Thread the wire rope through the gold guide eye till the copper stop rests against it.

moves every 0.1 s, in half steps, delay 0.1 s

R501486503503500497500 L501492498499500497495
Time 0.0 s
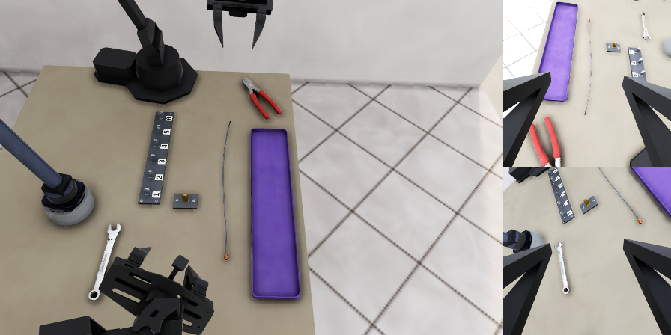C553 R472645314496565576588539472066 L499635439494560420400499507066

L499494497498504493500
L498496495499510485493
L496502494497524467500
L494506492497540448495
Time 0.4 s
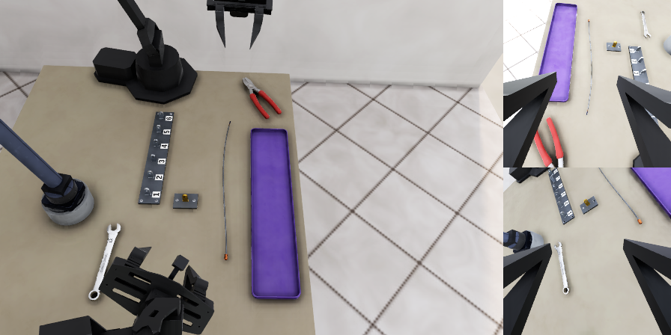C553 R472645314496565576588539472066 L499635439494560420401503510056

L493514491495556428500
L491522489494568413494
L489534488493574404500
L489544488492578400495
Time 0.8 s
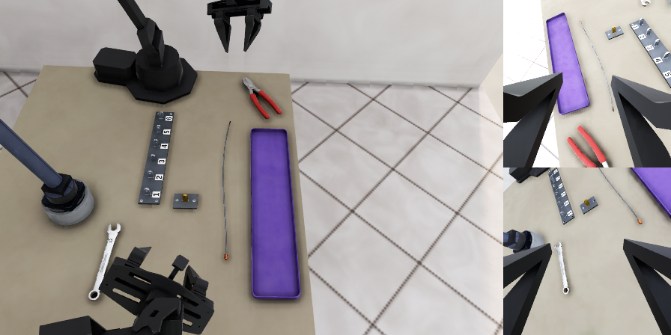C553 R472645314496565576588539472066 L498638438493560421417541538045

L491552489492580400500
L494560487492580400495
L494570487491580399500
L494578487490580401494
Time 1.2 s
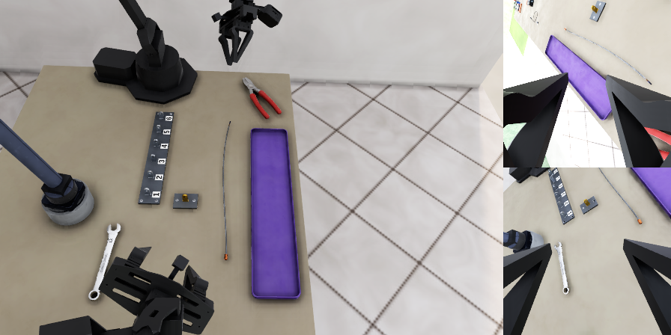C553 R472645314496565576588539472066 L497646436492561421477576561035

L493584489490580401500
L493590489490580401495
L493594489489580403500
L491600489489580403496
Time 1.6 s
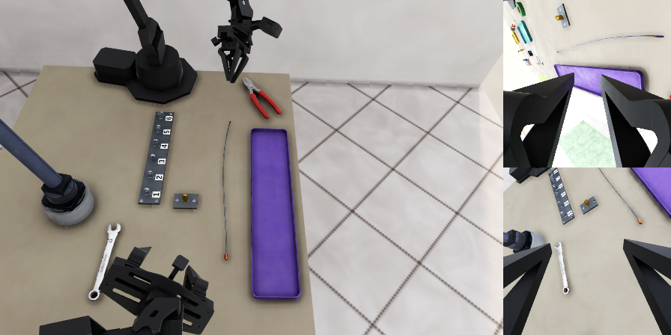C553 R472645314496565576588539472066 L496659435491562422548571551024

L492604487490578406500
L492606487489576409500
L492602487490570418500
L491592489491560429500
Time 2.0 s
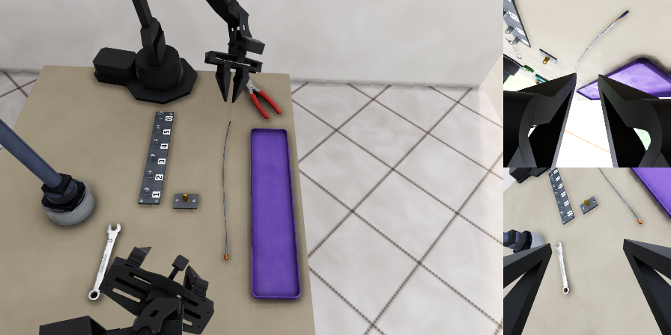C553 R472645314496565576588539472066 L495675433490562423594533514020

L493574491493546447500
L494554494496532463500
L496534494497520478500
L495520496
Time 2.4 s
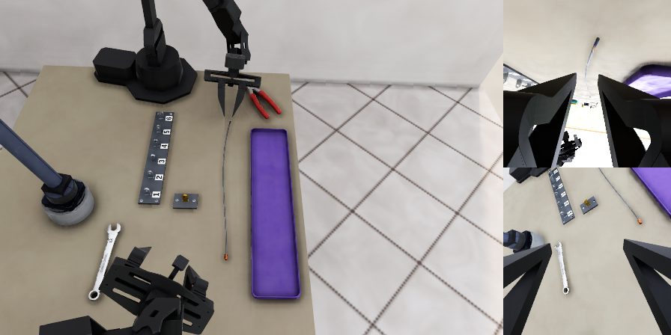C553 R472645314496565576588539472066 L494686432489563423599502488020

hold
hold
hold
L497502497500500500497
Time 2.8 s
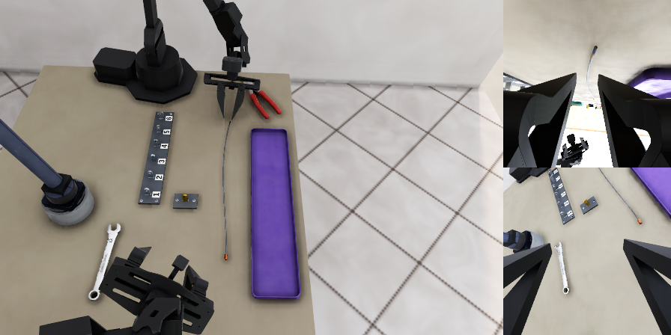C553 R472645314496565576588539472066 L494687432489563423599499485020

L496502492
L497504484
L503508473498500499500
L507514462499498497500
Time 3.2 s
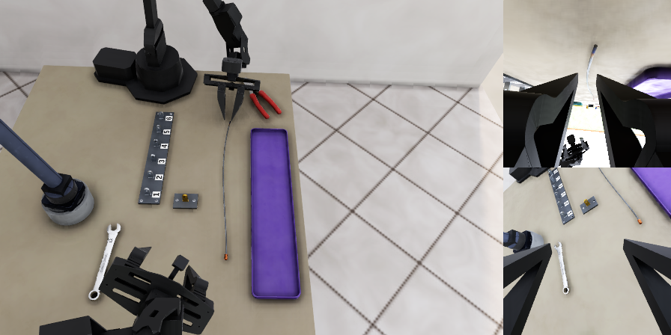C553 R472645314496565576588539472066 L494688431489563423599499485017

L509518461
L508518465
L509516474
L508510482
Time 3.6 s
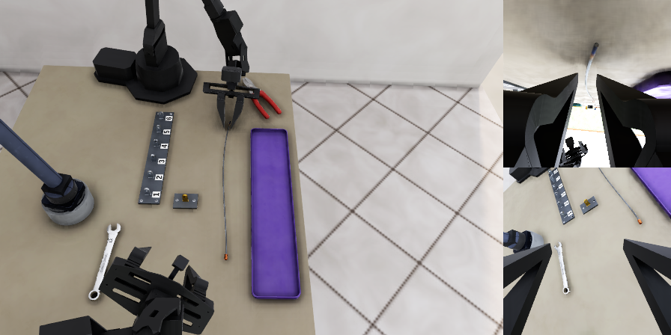C553 R472645314496565576588539472066 L494691426489563423599499485017

hold
L509500493499500497483
hold
hold
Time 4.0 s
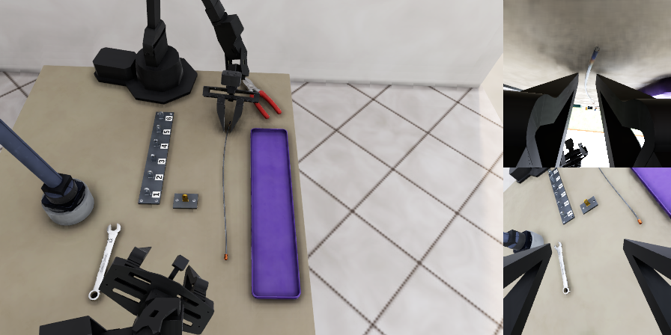C553 R472645314496565576588539472066 L494692424489563423599499485012

hold
hold
hold
hold
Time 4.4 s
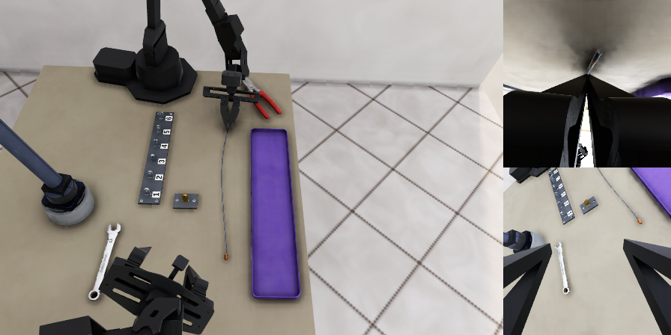C553 R472645314496565576588539472066 L494692424489563423599499485000

hold
L512476489496502492500
L514458484496502488500
L510442478494502487500
L504432470
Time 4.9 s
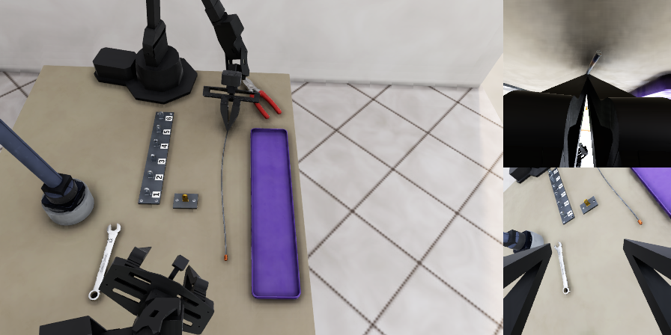C553 R472645314496565576588539472066 L494691424489563423599498485000

L489440452496500492500
L477450433498496495500
L470458403496494492500
L464462379496492492500
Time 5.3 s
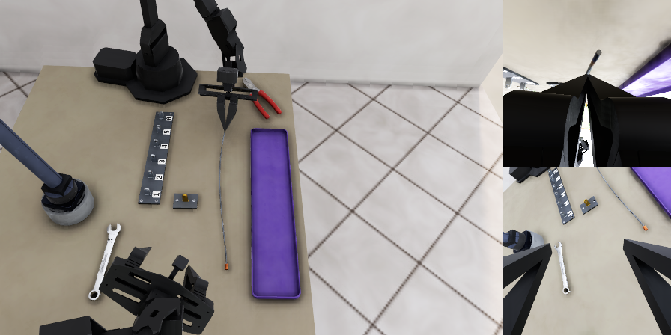C553 R472645314496565576588539472066 L492684417491562422599497486000

L454474365497492497500
L447484359498492499500
L446484356498490499500
L444488358499490502500
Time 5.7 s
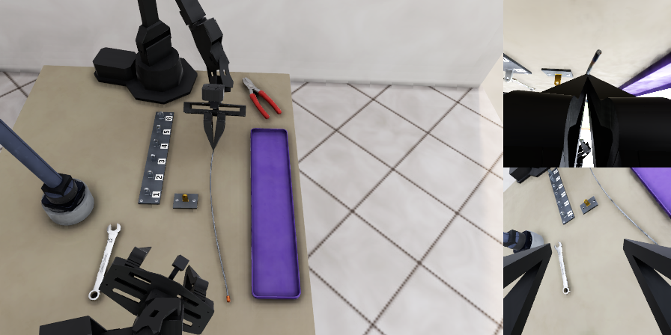C553 R472645314496565576588539472066 L484682398495563422600497491000

L443488359497490501500
L442486361497492501500
L447488372497492501500
L455492385
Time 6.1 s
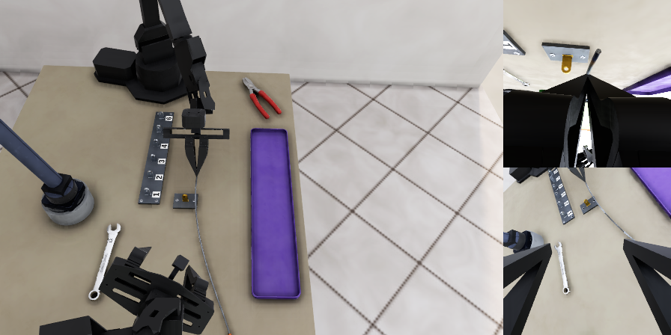C553 R472645314496565576588539472066 L476682378498563422600498496000

L468496404
L478498423496498499500
L488498443496498499500
L494496458
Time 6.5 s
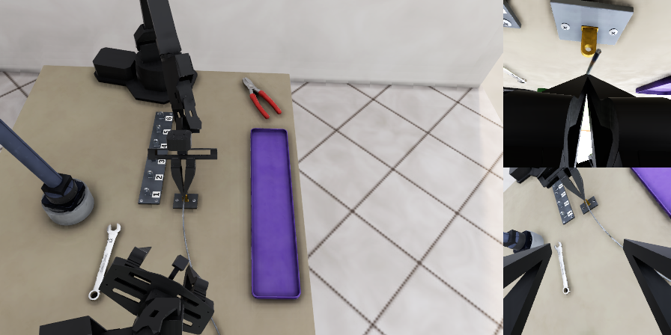C553 R472645314496565576588539472066 L470683364499563423600498498000

hold
hold
hold
hold
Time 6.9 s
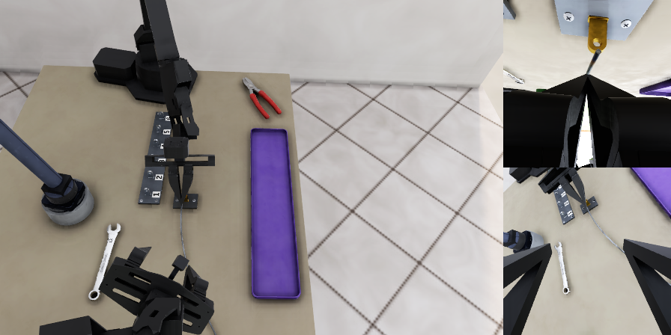C553 R472645314496565576588539472066 L470684362500563423600499499000

hold
L500486481
L501486473
L500486464
L499486461
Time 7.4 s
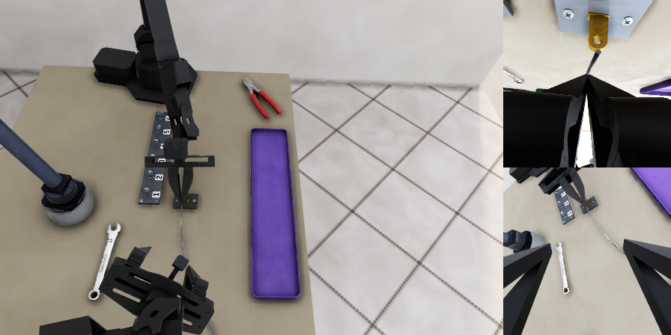C553 R472645314496565576588539472066 L470684361500563423600498499000

L499488466
L499490472
L499498485498500499500
L499504497503500499500
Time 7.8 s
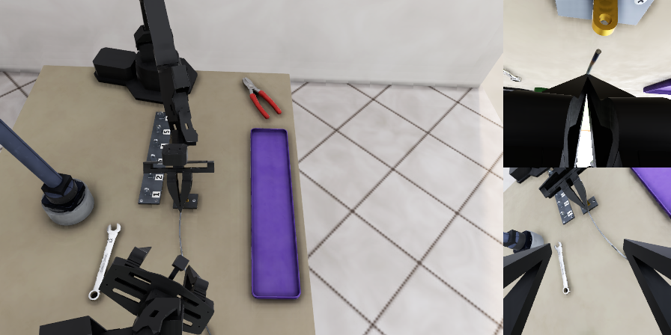C553 R472645314496565576588539472066 L469684357500563423600498499000

L501506504503498499500
L502506505503498499500
L501504504
hold
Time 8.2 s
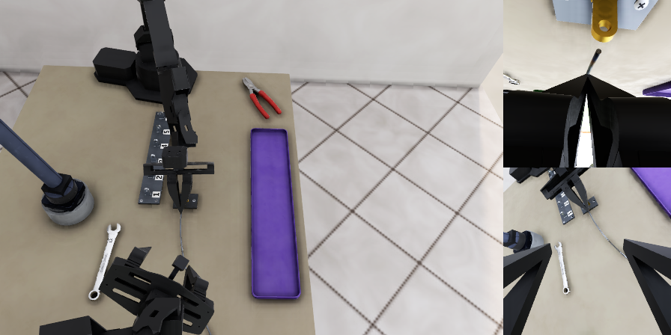C553 R472645314496565576588539472066 L470685357501564423600498499000

hold
hold
hold
L499502504503500499500
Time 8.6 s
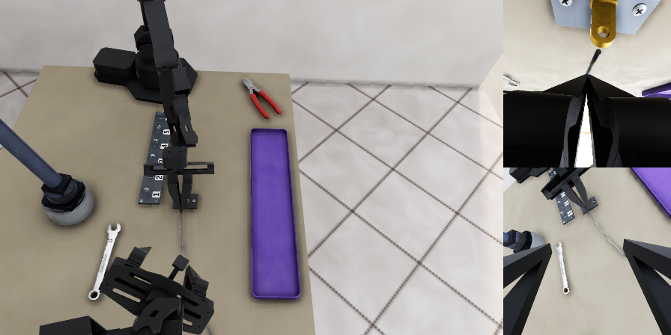C553 R472645314496565576588539472066 L470685357501565424600498500000

L500506506504500499500
L501508509504498499500
L500510511
L500510511504498499500
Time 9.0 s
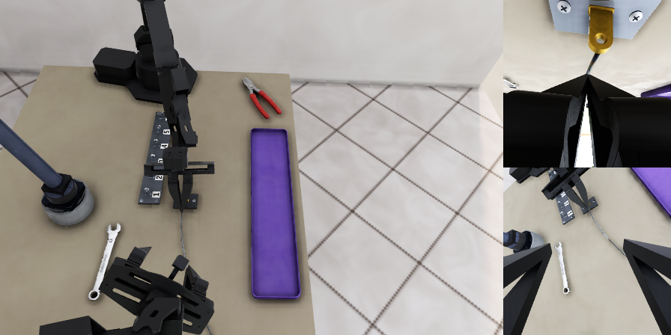C553 R472645314496565576588539472066 L470686358501566425600498500000

L500510511
L502510511
hold
hold
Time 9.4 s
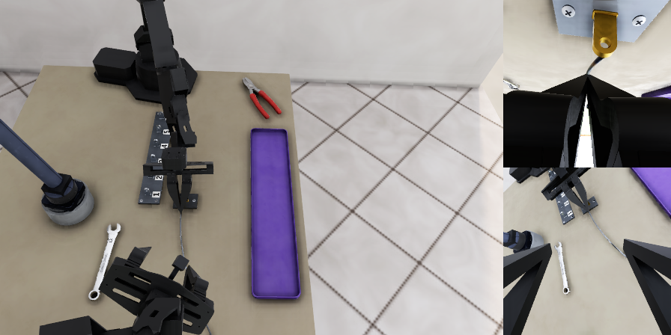C553 R472645314496565576588539472066 L469687358501566425600498500000

hold
L507510511
hold
L507512511504498499500
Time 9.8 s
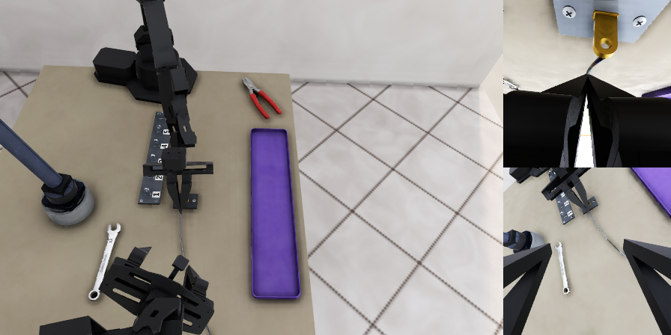C553 R472645314496565576588539472066 L469687358501566425600498500000

hold
L508512513
L509512516505496498500
L511514518507496498500
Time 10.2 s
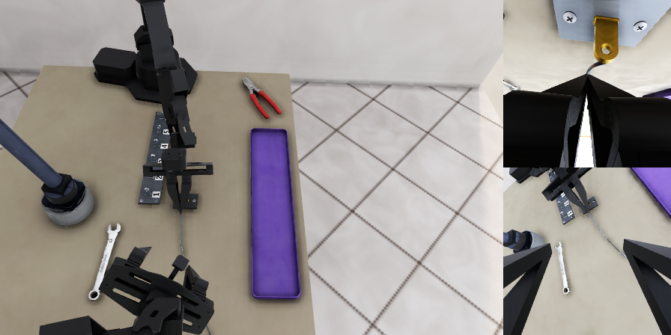C553 R472645314496565576588539472066 L469687358501567425600498500000

L510516520
hold
hold
hold
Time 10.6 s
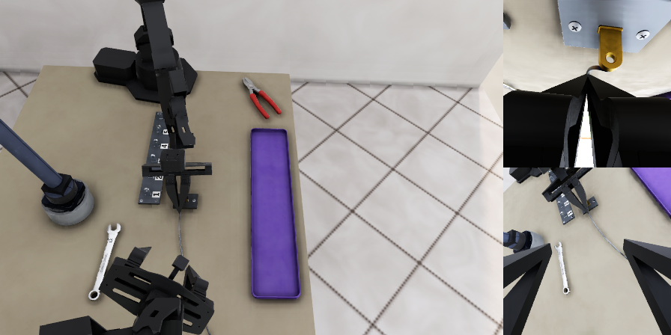C553 R472645314496565576588539472066 L468689359501568426600498499000

hold
hold
hold
hold
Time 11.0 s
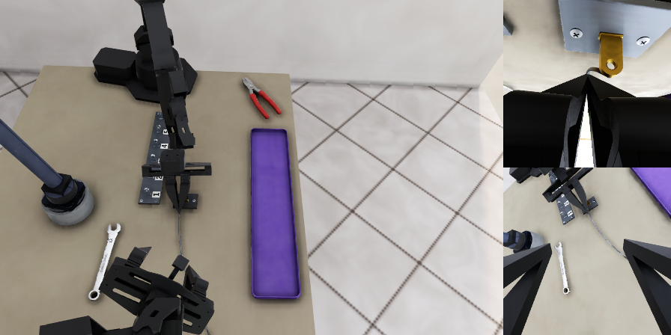C553 R472645314496565576588539472066 L468689359501568427600498499000

hold
L519490500499496497500
L519478488492498497500
L519466477491498497500
L519458471488500498500
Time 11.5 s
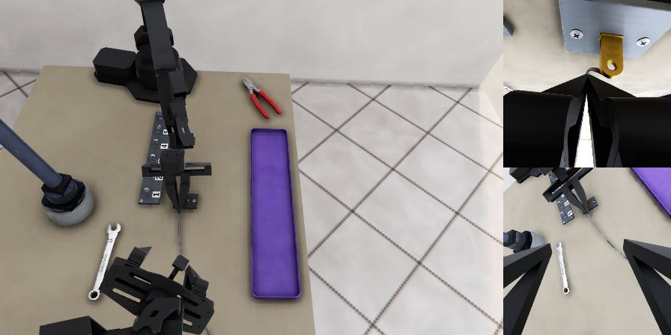C553 R472645314496565576588539472066 L468689359501568427600498499000

L517460470488500498500
L510462472488500498500
hold
L506474483492500499500
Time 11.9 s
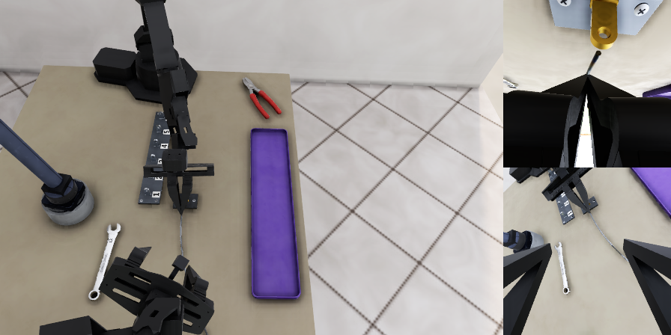C553 R472645314496565576588539472066 L470686356501565424600498499000

hold
hold
hold
L506488496498498499500
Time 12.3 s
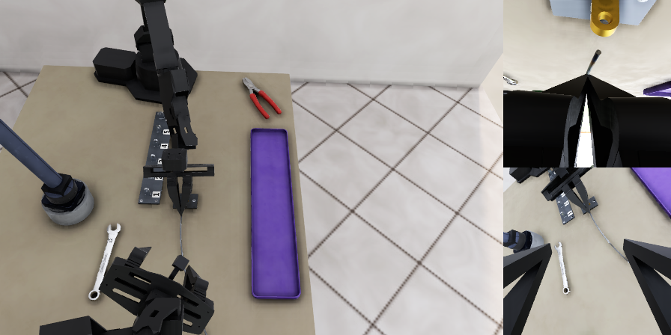C553 R472645314496565576588539472066 L470685355501564423600498499000

L505496504501498498500
L506500506
L506502508503498499500
hold
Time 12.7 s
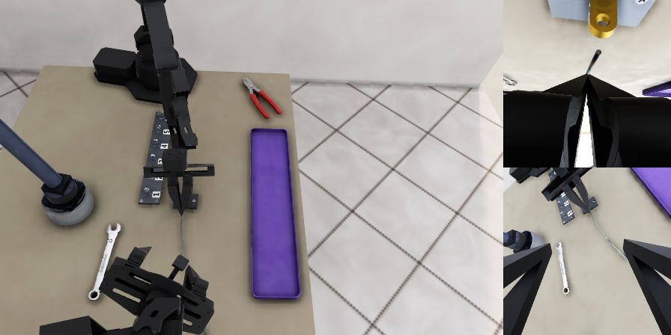C553 R472645314496565576588539472066 L470685356502565424600497500000

L504500506
hold
hold
hold
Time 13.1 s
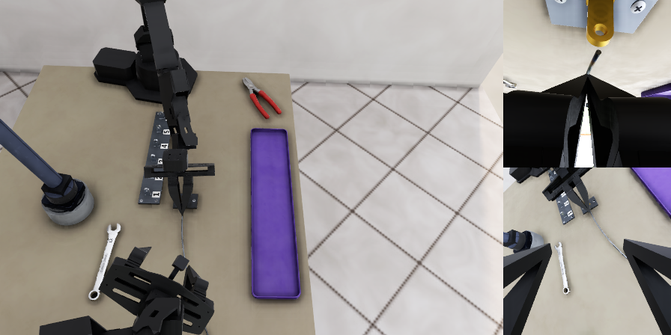C553 R472645314496565576588539472066 L470686356502566425600497500000

L505502504501498498500
L504506508503498499500
L503508510
L500510511504498501500
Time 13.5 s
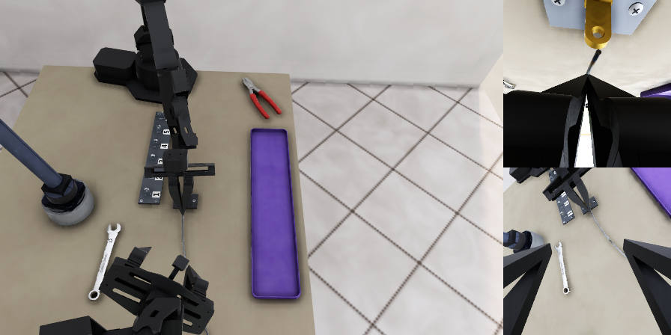C553 R472645314496565576588539472066 L470686357502566425600497500000

L499508510
L501506509
L501506509502498501500
L501506509503498499500
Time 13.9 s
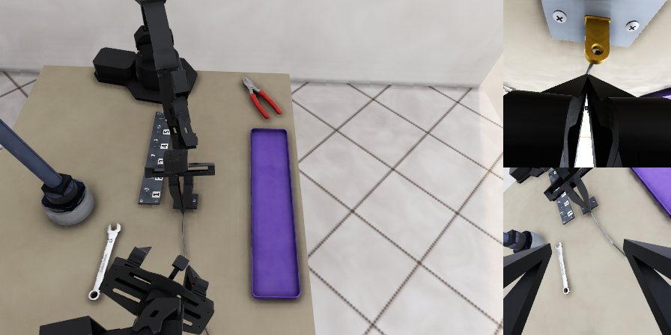C553 R472645314496565576588539472066 L470688358503567426600497501000

hold
L502502505
hold
hold
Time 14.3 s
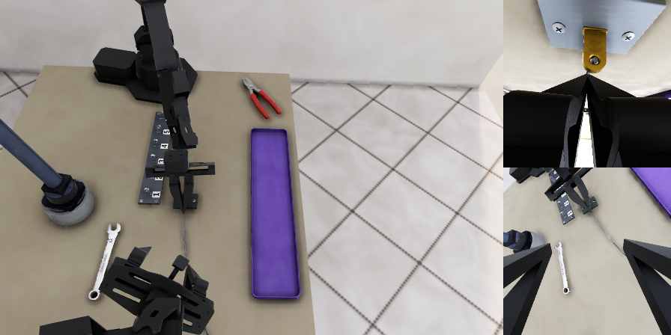C553 R472645314496565576588539472066 L470689359503568427600497502000

hold
L501480504496500499500
L500466506492500497500
L501458515
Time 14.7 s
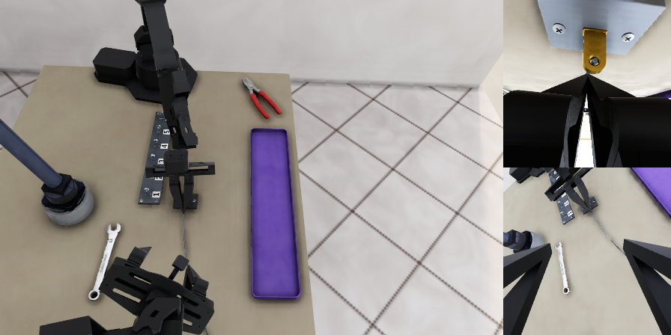C553 R472645314496565576588539472066 L470689359503568427600497502000

L501452522
L503456522
L502462520
hold
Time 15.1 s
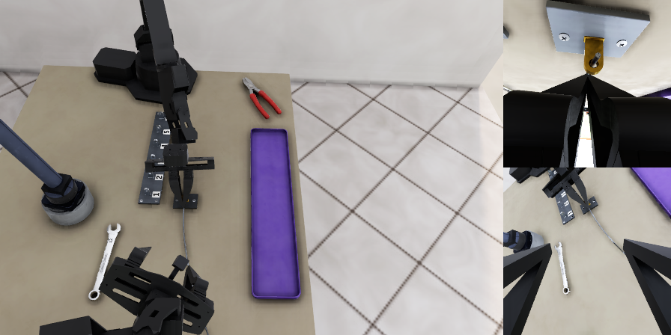C553 R472645314496565576588539472066 L470688362503568427600497502000

L501466504492500499528
hold
hold
hold
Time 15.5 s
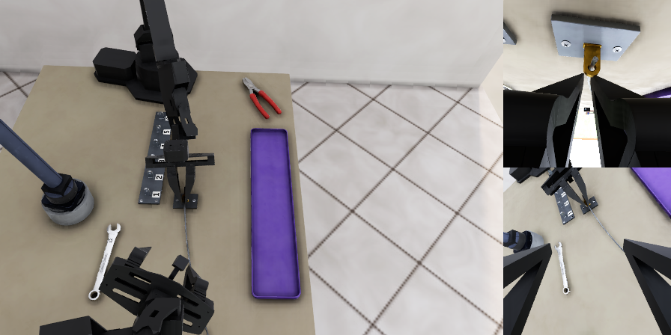C553 R472645314496565576588539472066 L470687364503568427600497502011

hold
hold
hold
L504468499
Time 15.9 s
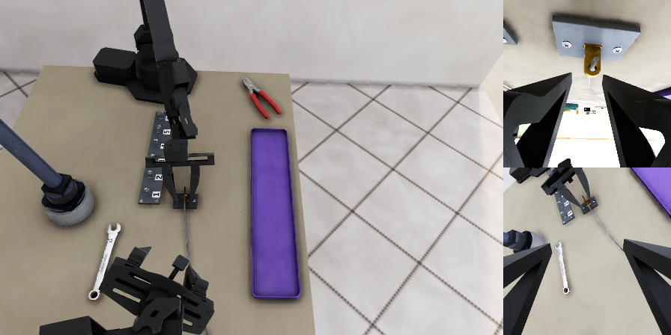C553 R472645314496565576588539472066 L470687364503568427600497502028

L504468506
L505470517
L504472525
L505472529492500497500
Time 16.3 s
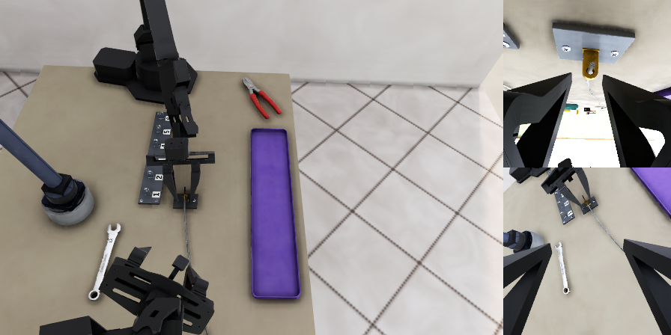C553 R472645314496565576588539472066 L470687366503568427600497501028

L504474531
L503472527
L504472518
L503472510
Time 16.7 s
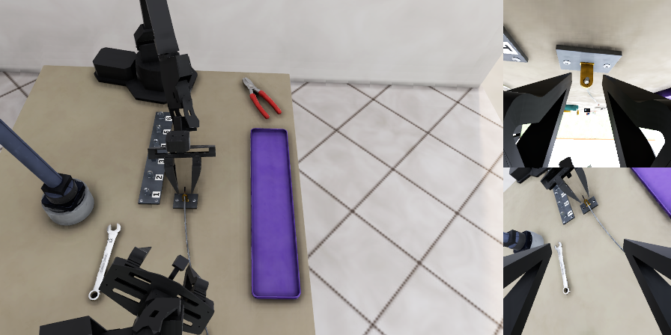C553 R472645314496565576588539472066 L470688371503568427600497501028

hold
hold
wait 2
L503472497492500497472
hold
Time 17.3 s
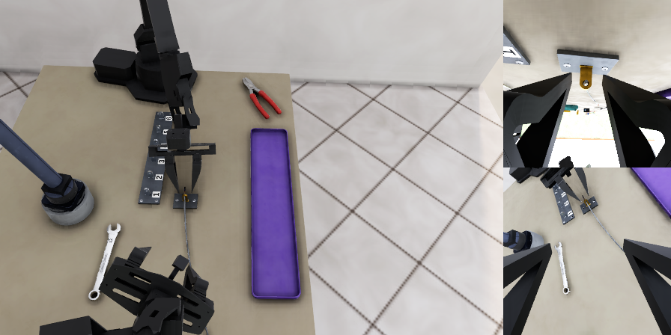C553 R472645314496565576588539472066 L470688372503568426600497502028

hold
hold
hold
hold
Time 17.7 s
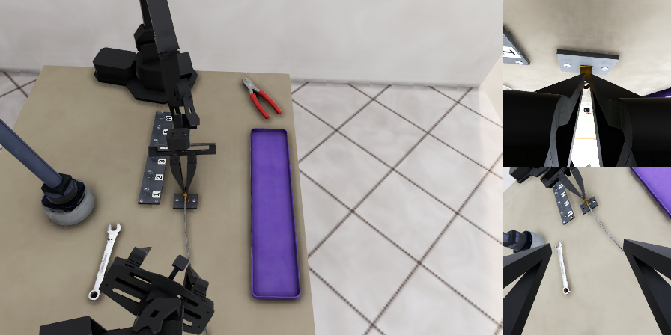C553 R472645314496565576588539472066 L470688372503568426600497501002

hold
hold
L504472499
L505470504492500497500
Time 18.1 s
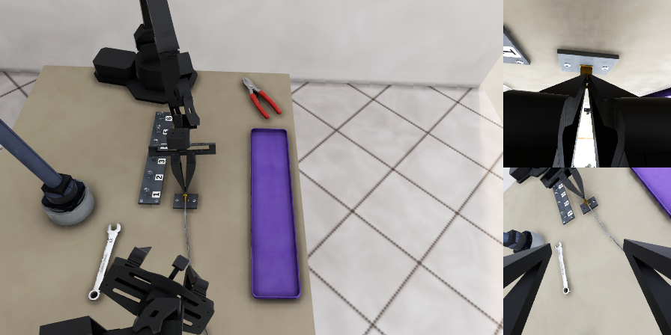C553 R472645314496565576588539472066 L470688372503567426600497501001

L506468519492502497500
L509468541491508497500
L514468568490514499500
L519468598488522498500
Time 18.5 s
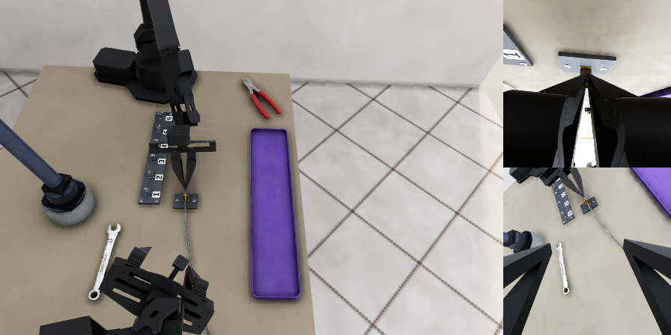C553 R472645314496565576588539472066 L471687375502567426600496500001

L522468620488530498500
L521470634488536498500
L520474644490540499500
L520478651490540499500
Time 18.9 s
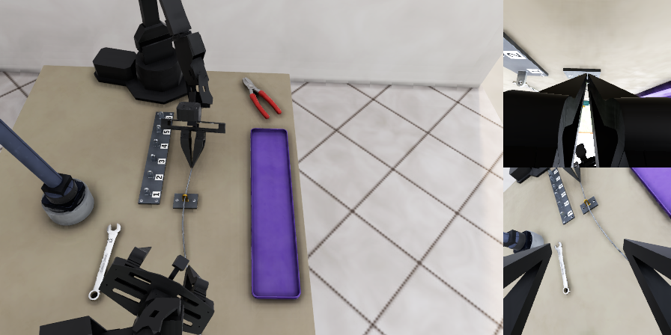C553 R472645314496565576588539472066 L473685391491564424599496485001

L525484655492540499500
L530492657492536499500
L531498659494532500500
L531504661496526501500
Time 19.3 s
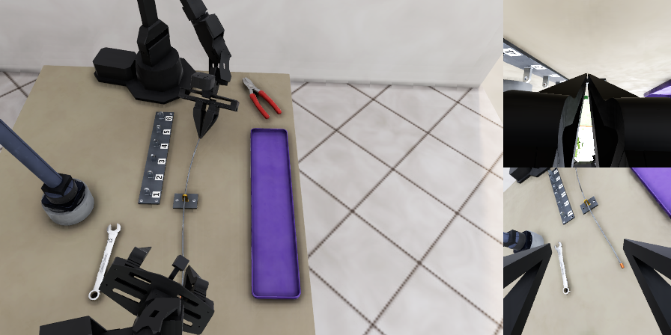C553 R472645314496565576588539472066 L477683414474561425593495464001

L529506660496524501500
L530508663496522499500
L527510653496520499500
L526512638498516499500
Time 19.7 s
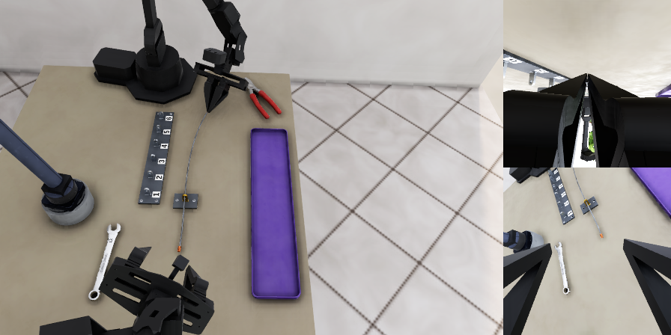C553 R472645314496565576588539472066 L481685439463559428587494450001

L522512614497512501500
L518512589500508500500
L514512564500506500500
L512512544
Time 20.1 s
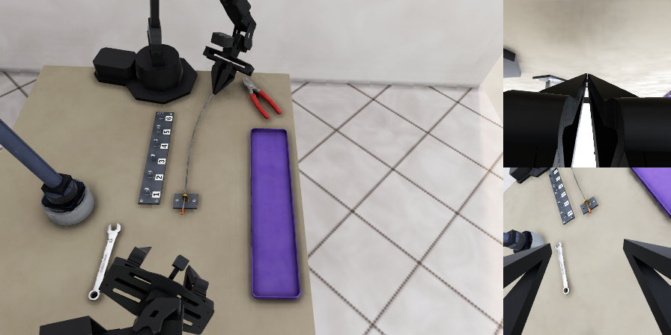C553 R472645314496565576588539472066 L484687458457558431582494444001

L511510529
L511508518
L511504512
hold
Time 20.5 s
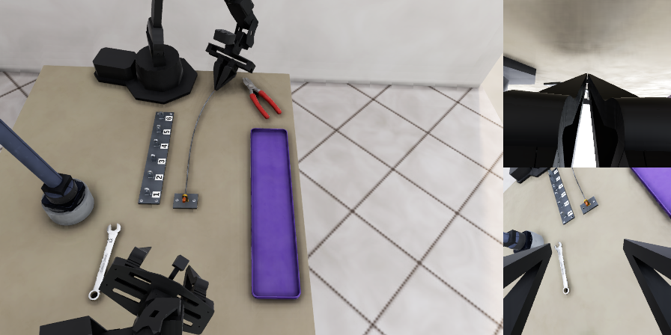C553 R472645314496565576588539472066 L484689463456558432582494443001

hold
hold
hold
hold
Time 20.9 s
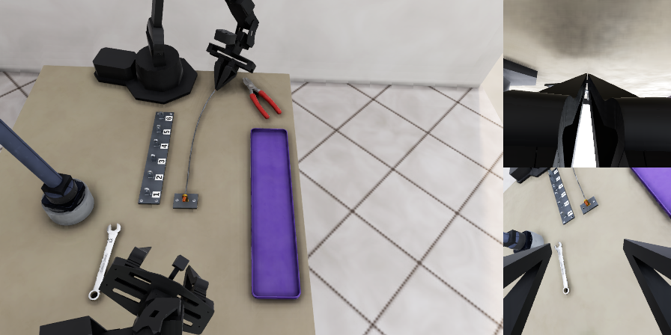C553 R472645314496565576588539472066 L485689464456558432582495443001

L507498505499500497523
hold
hold
hold
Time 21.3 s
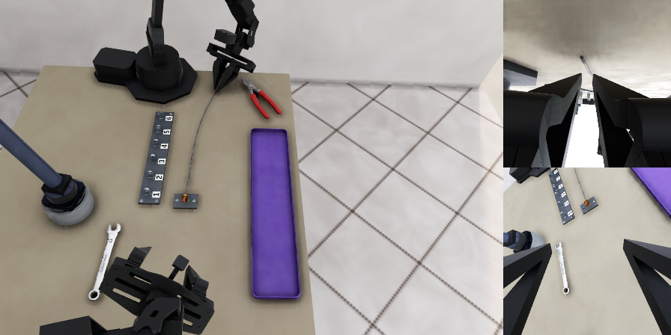C553 R472645314496565576588539472066 L485689464456558432582494443015

hold
hold
L508488503501500496509
L511470506501500492500
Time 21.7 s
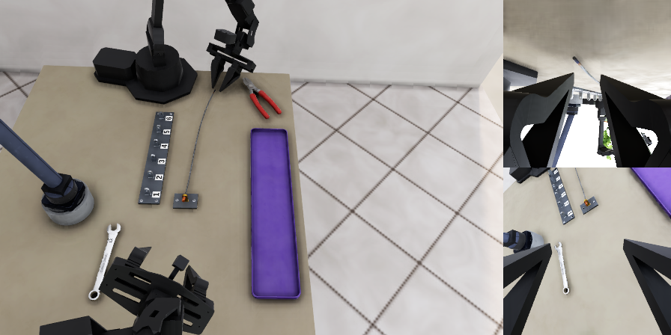C553 R472645314496565576588539472066 L485689464456558431582494443024

L512444508501500490519
L515414512
L512396513503500491504
L510386514
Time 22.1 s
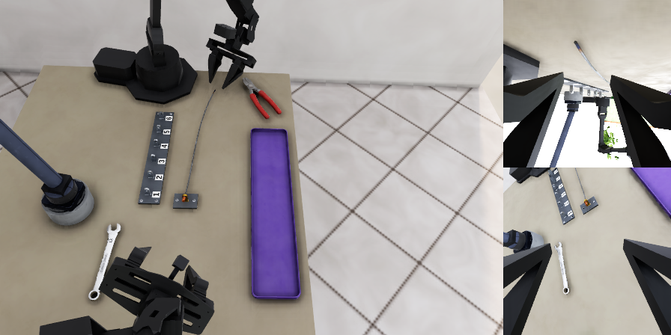C553 R472645314496565576588539472066 L485684464456558431582493442043

L506394513
L504414512
L505438510
hold
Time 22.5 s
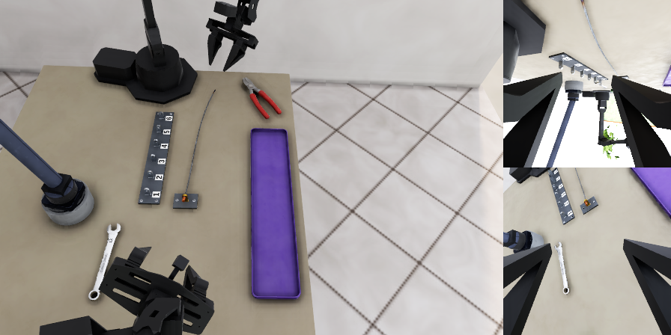C553 R472645314496565576588539472066 L485669466457559432581493442045

hold
hold
hold
L506488502
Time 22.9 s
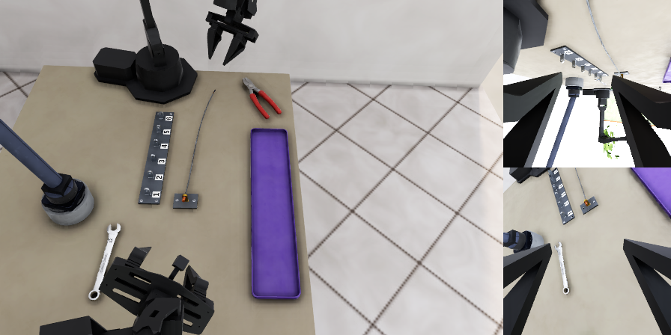C553 R472645314496565576588539472066 L485666466456559432581493442045

hold
hold
hold
hold
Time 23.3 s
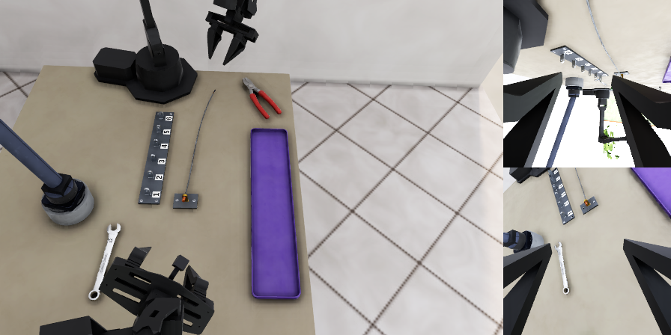C553 R472645314496565576588539472066 L485666466457559432581493442045

hold
hold
hold
hold
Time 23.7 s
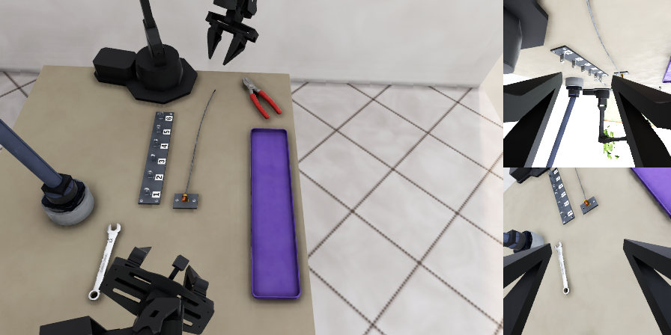C553 R472645314496565576588539472066 L485666466457559432581493442045

done
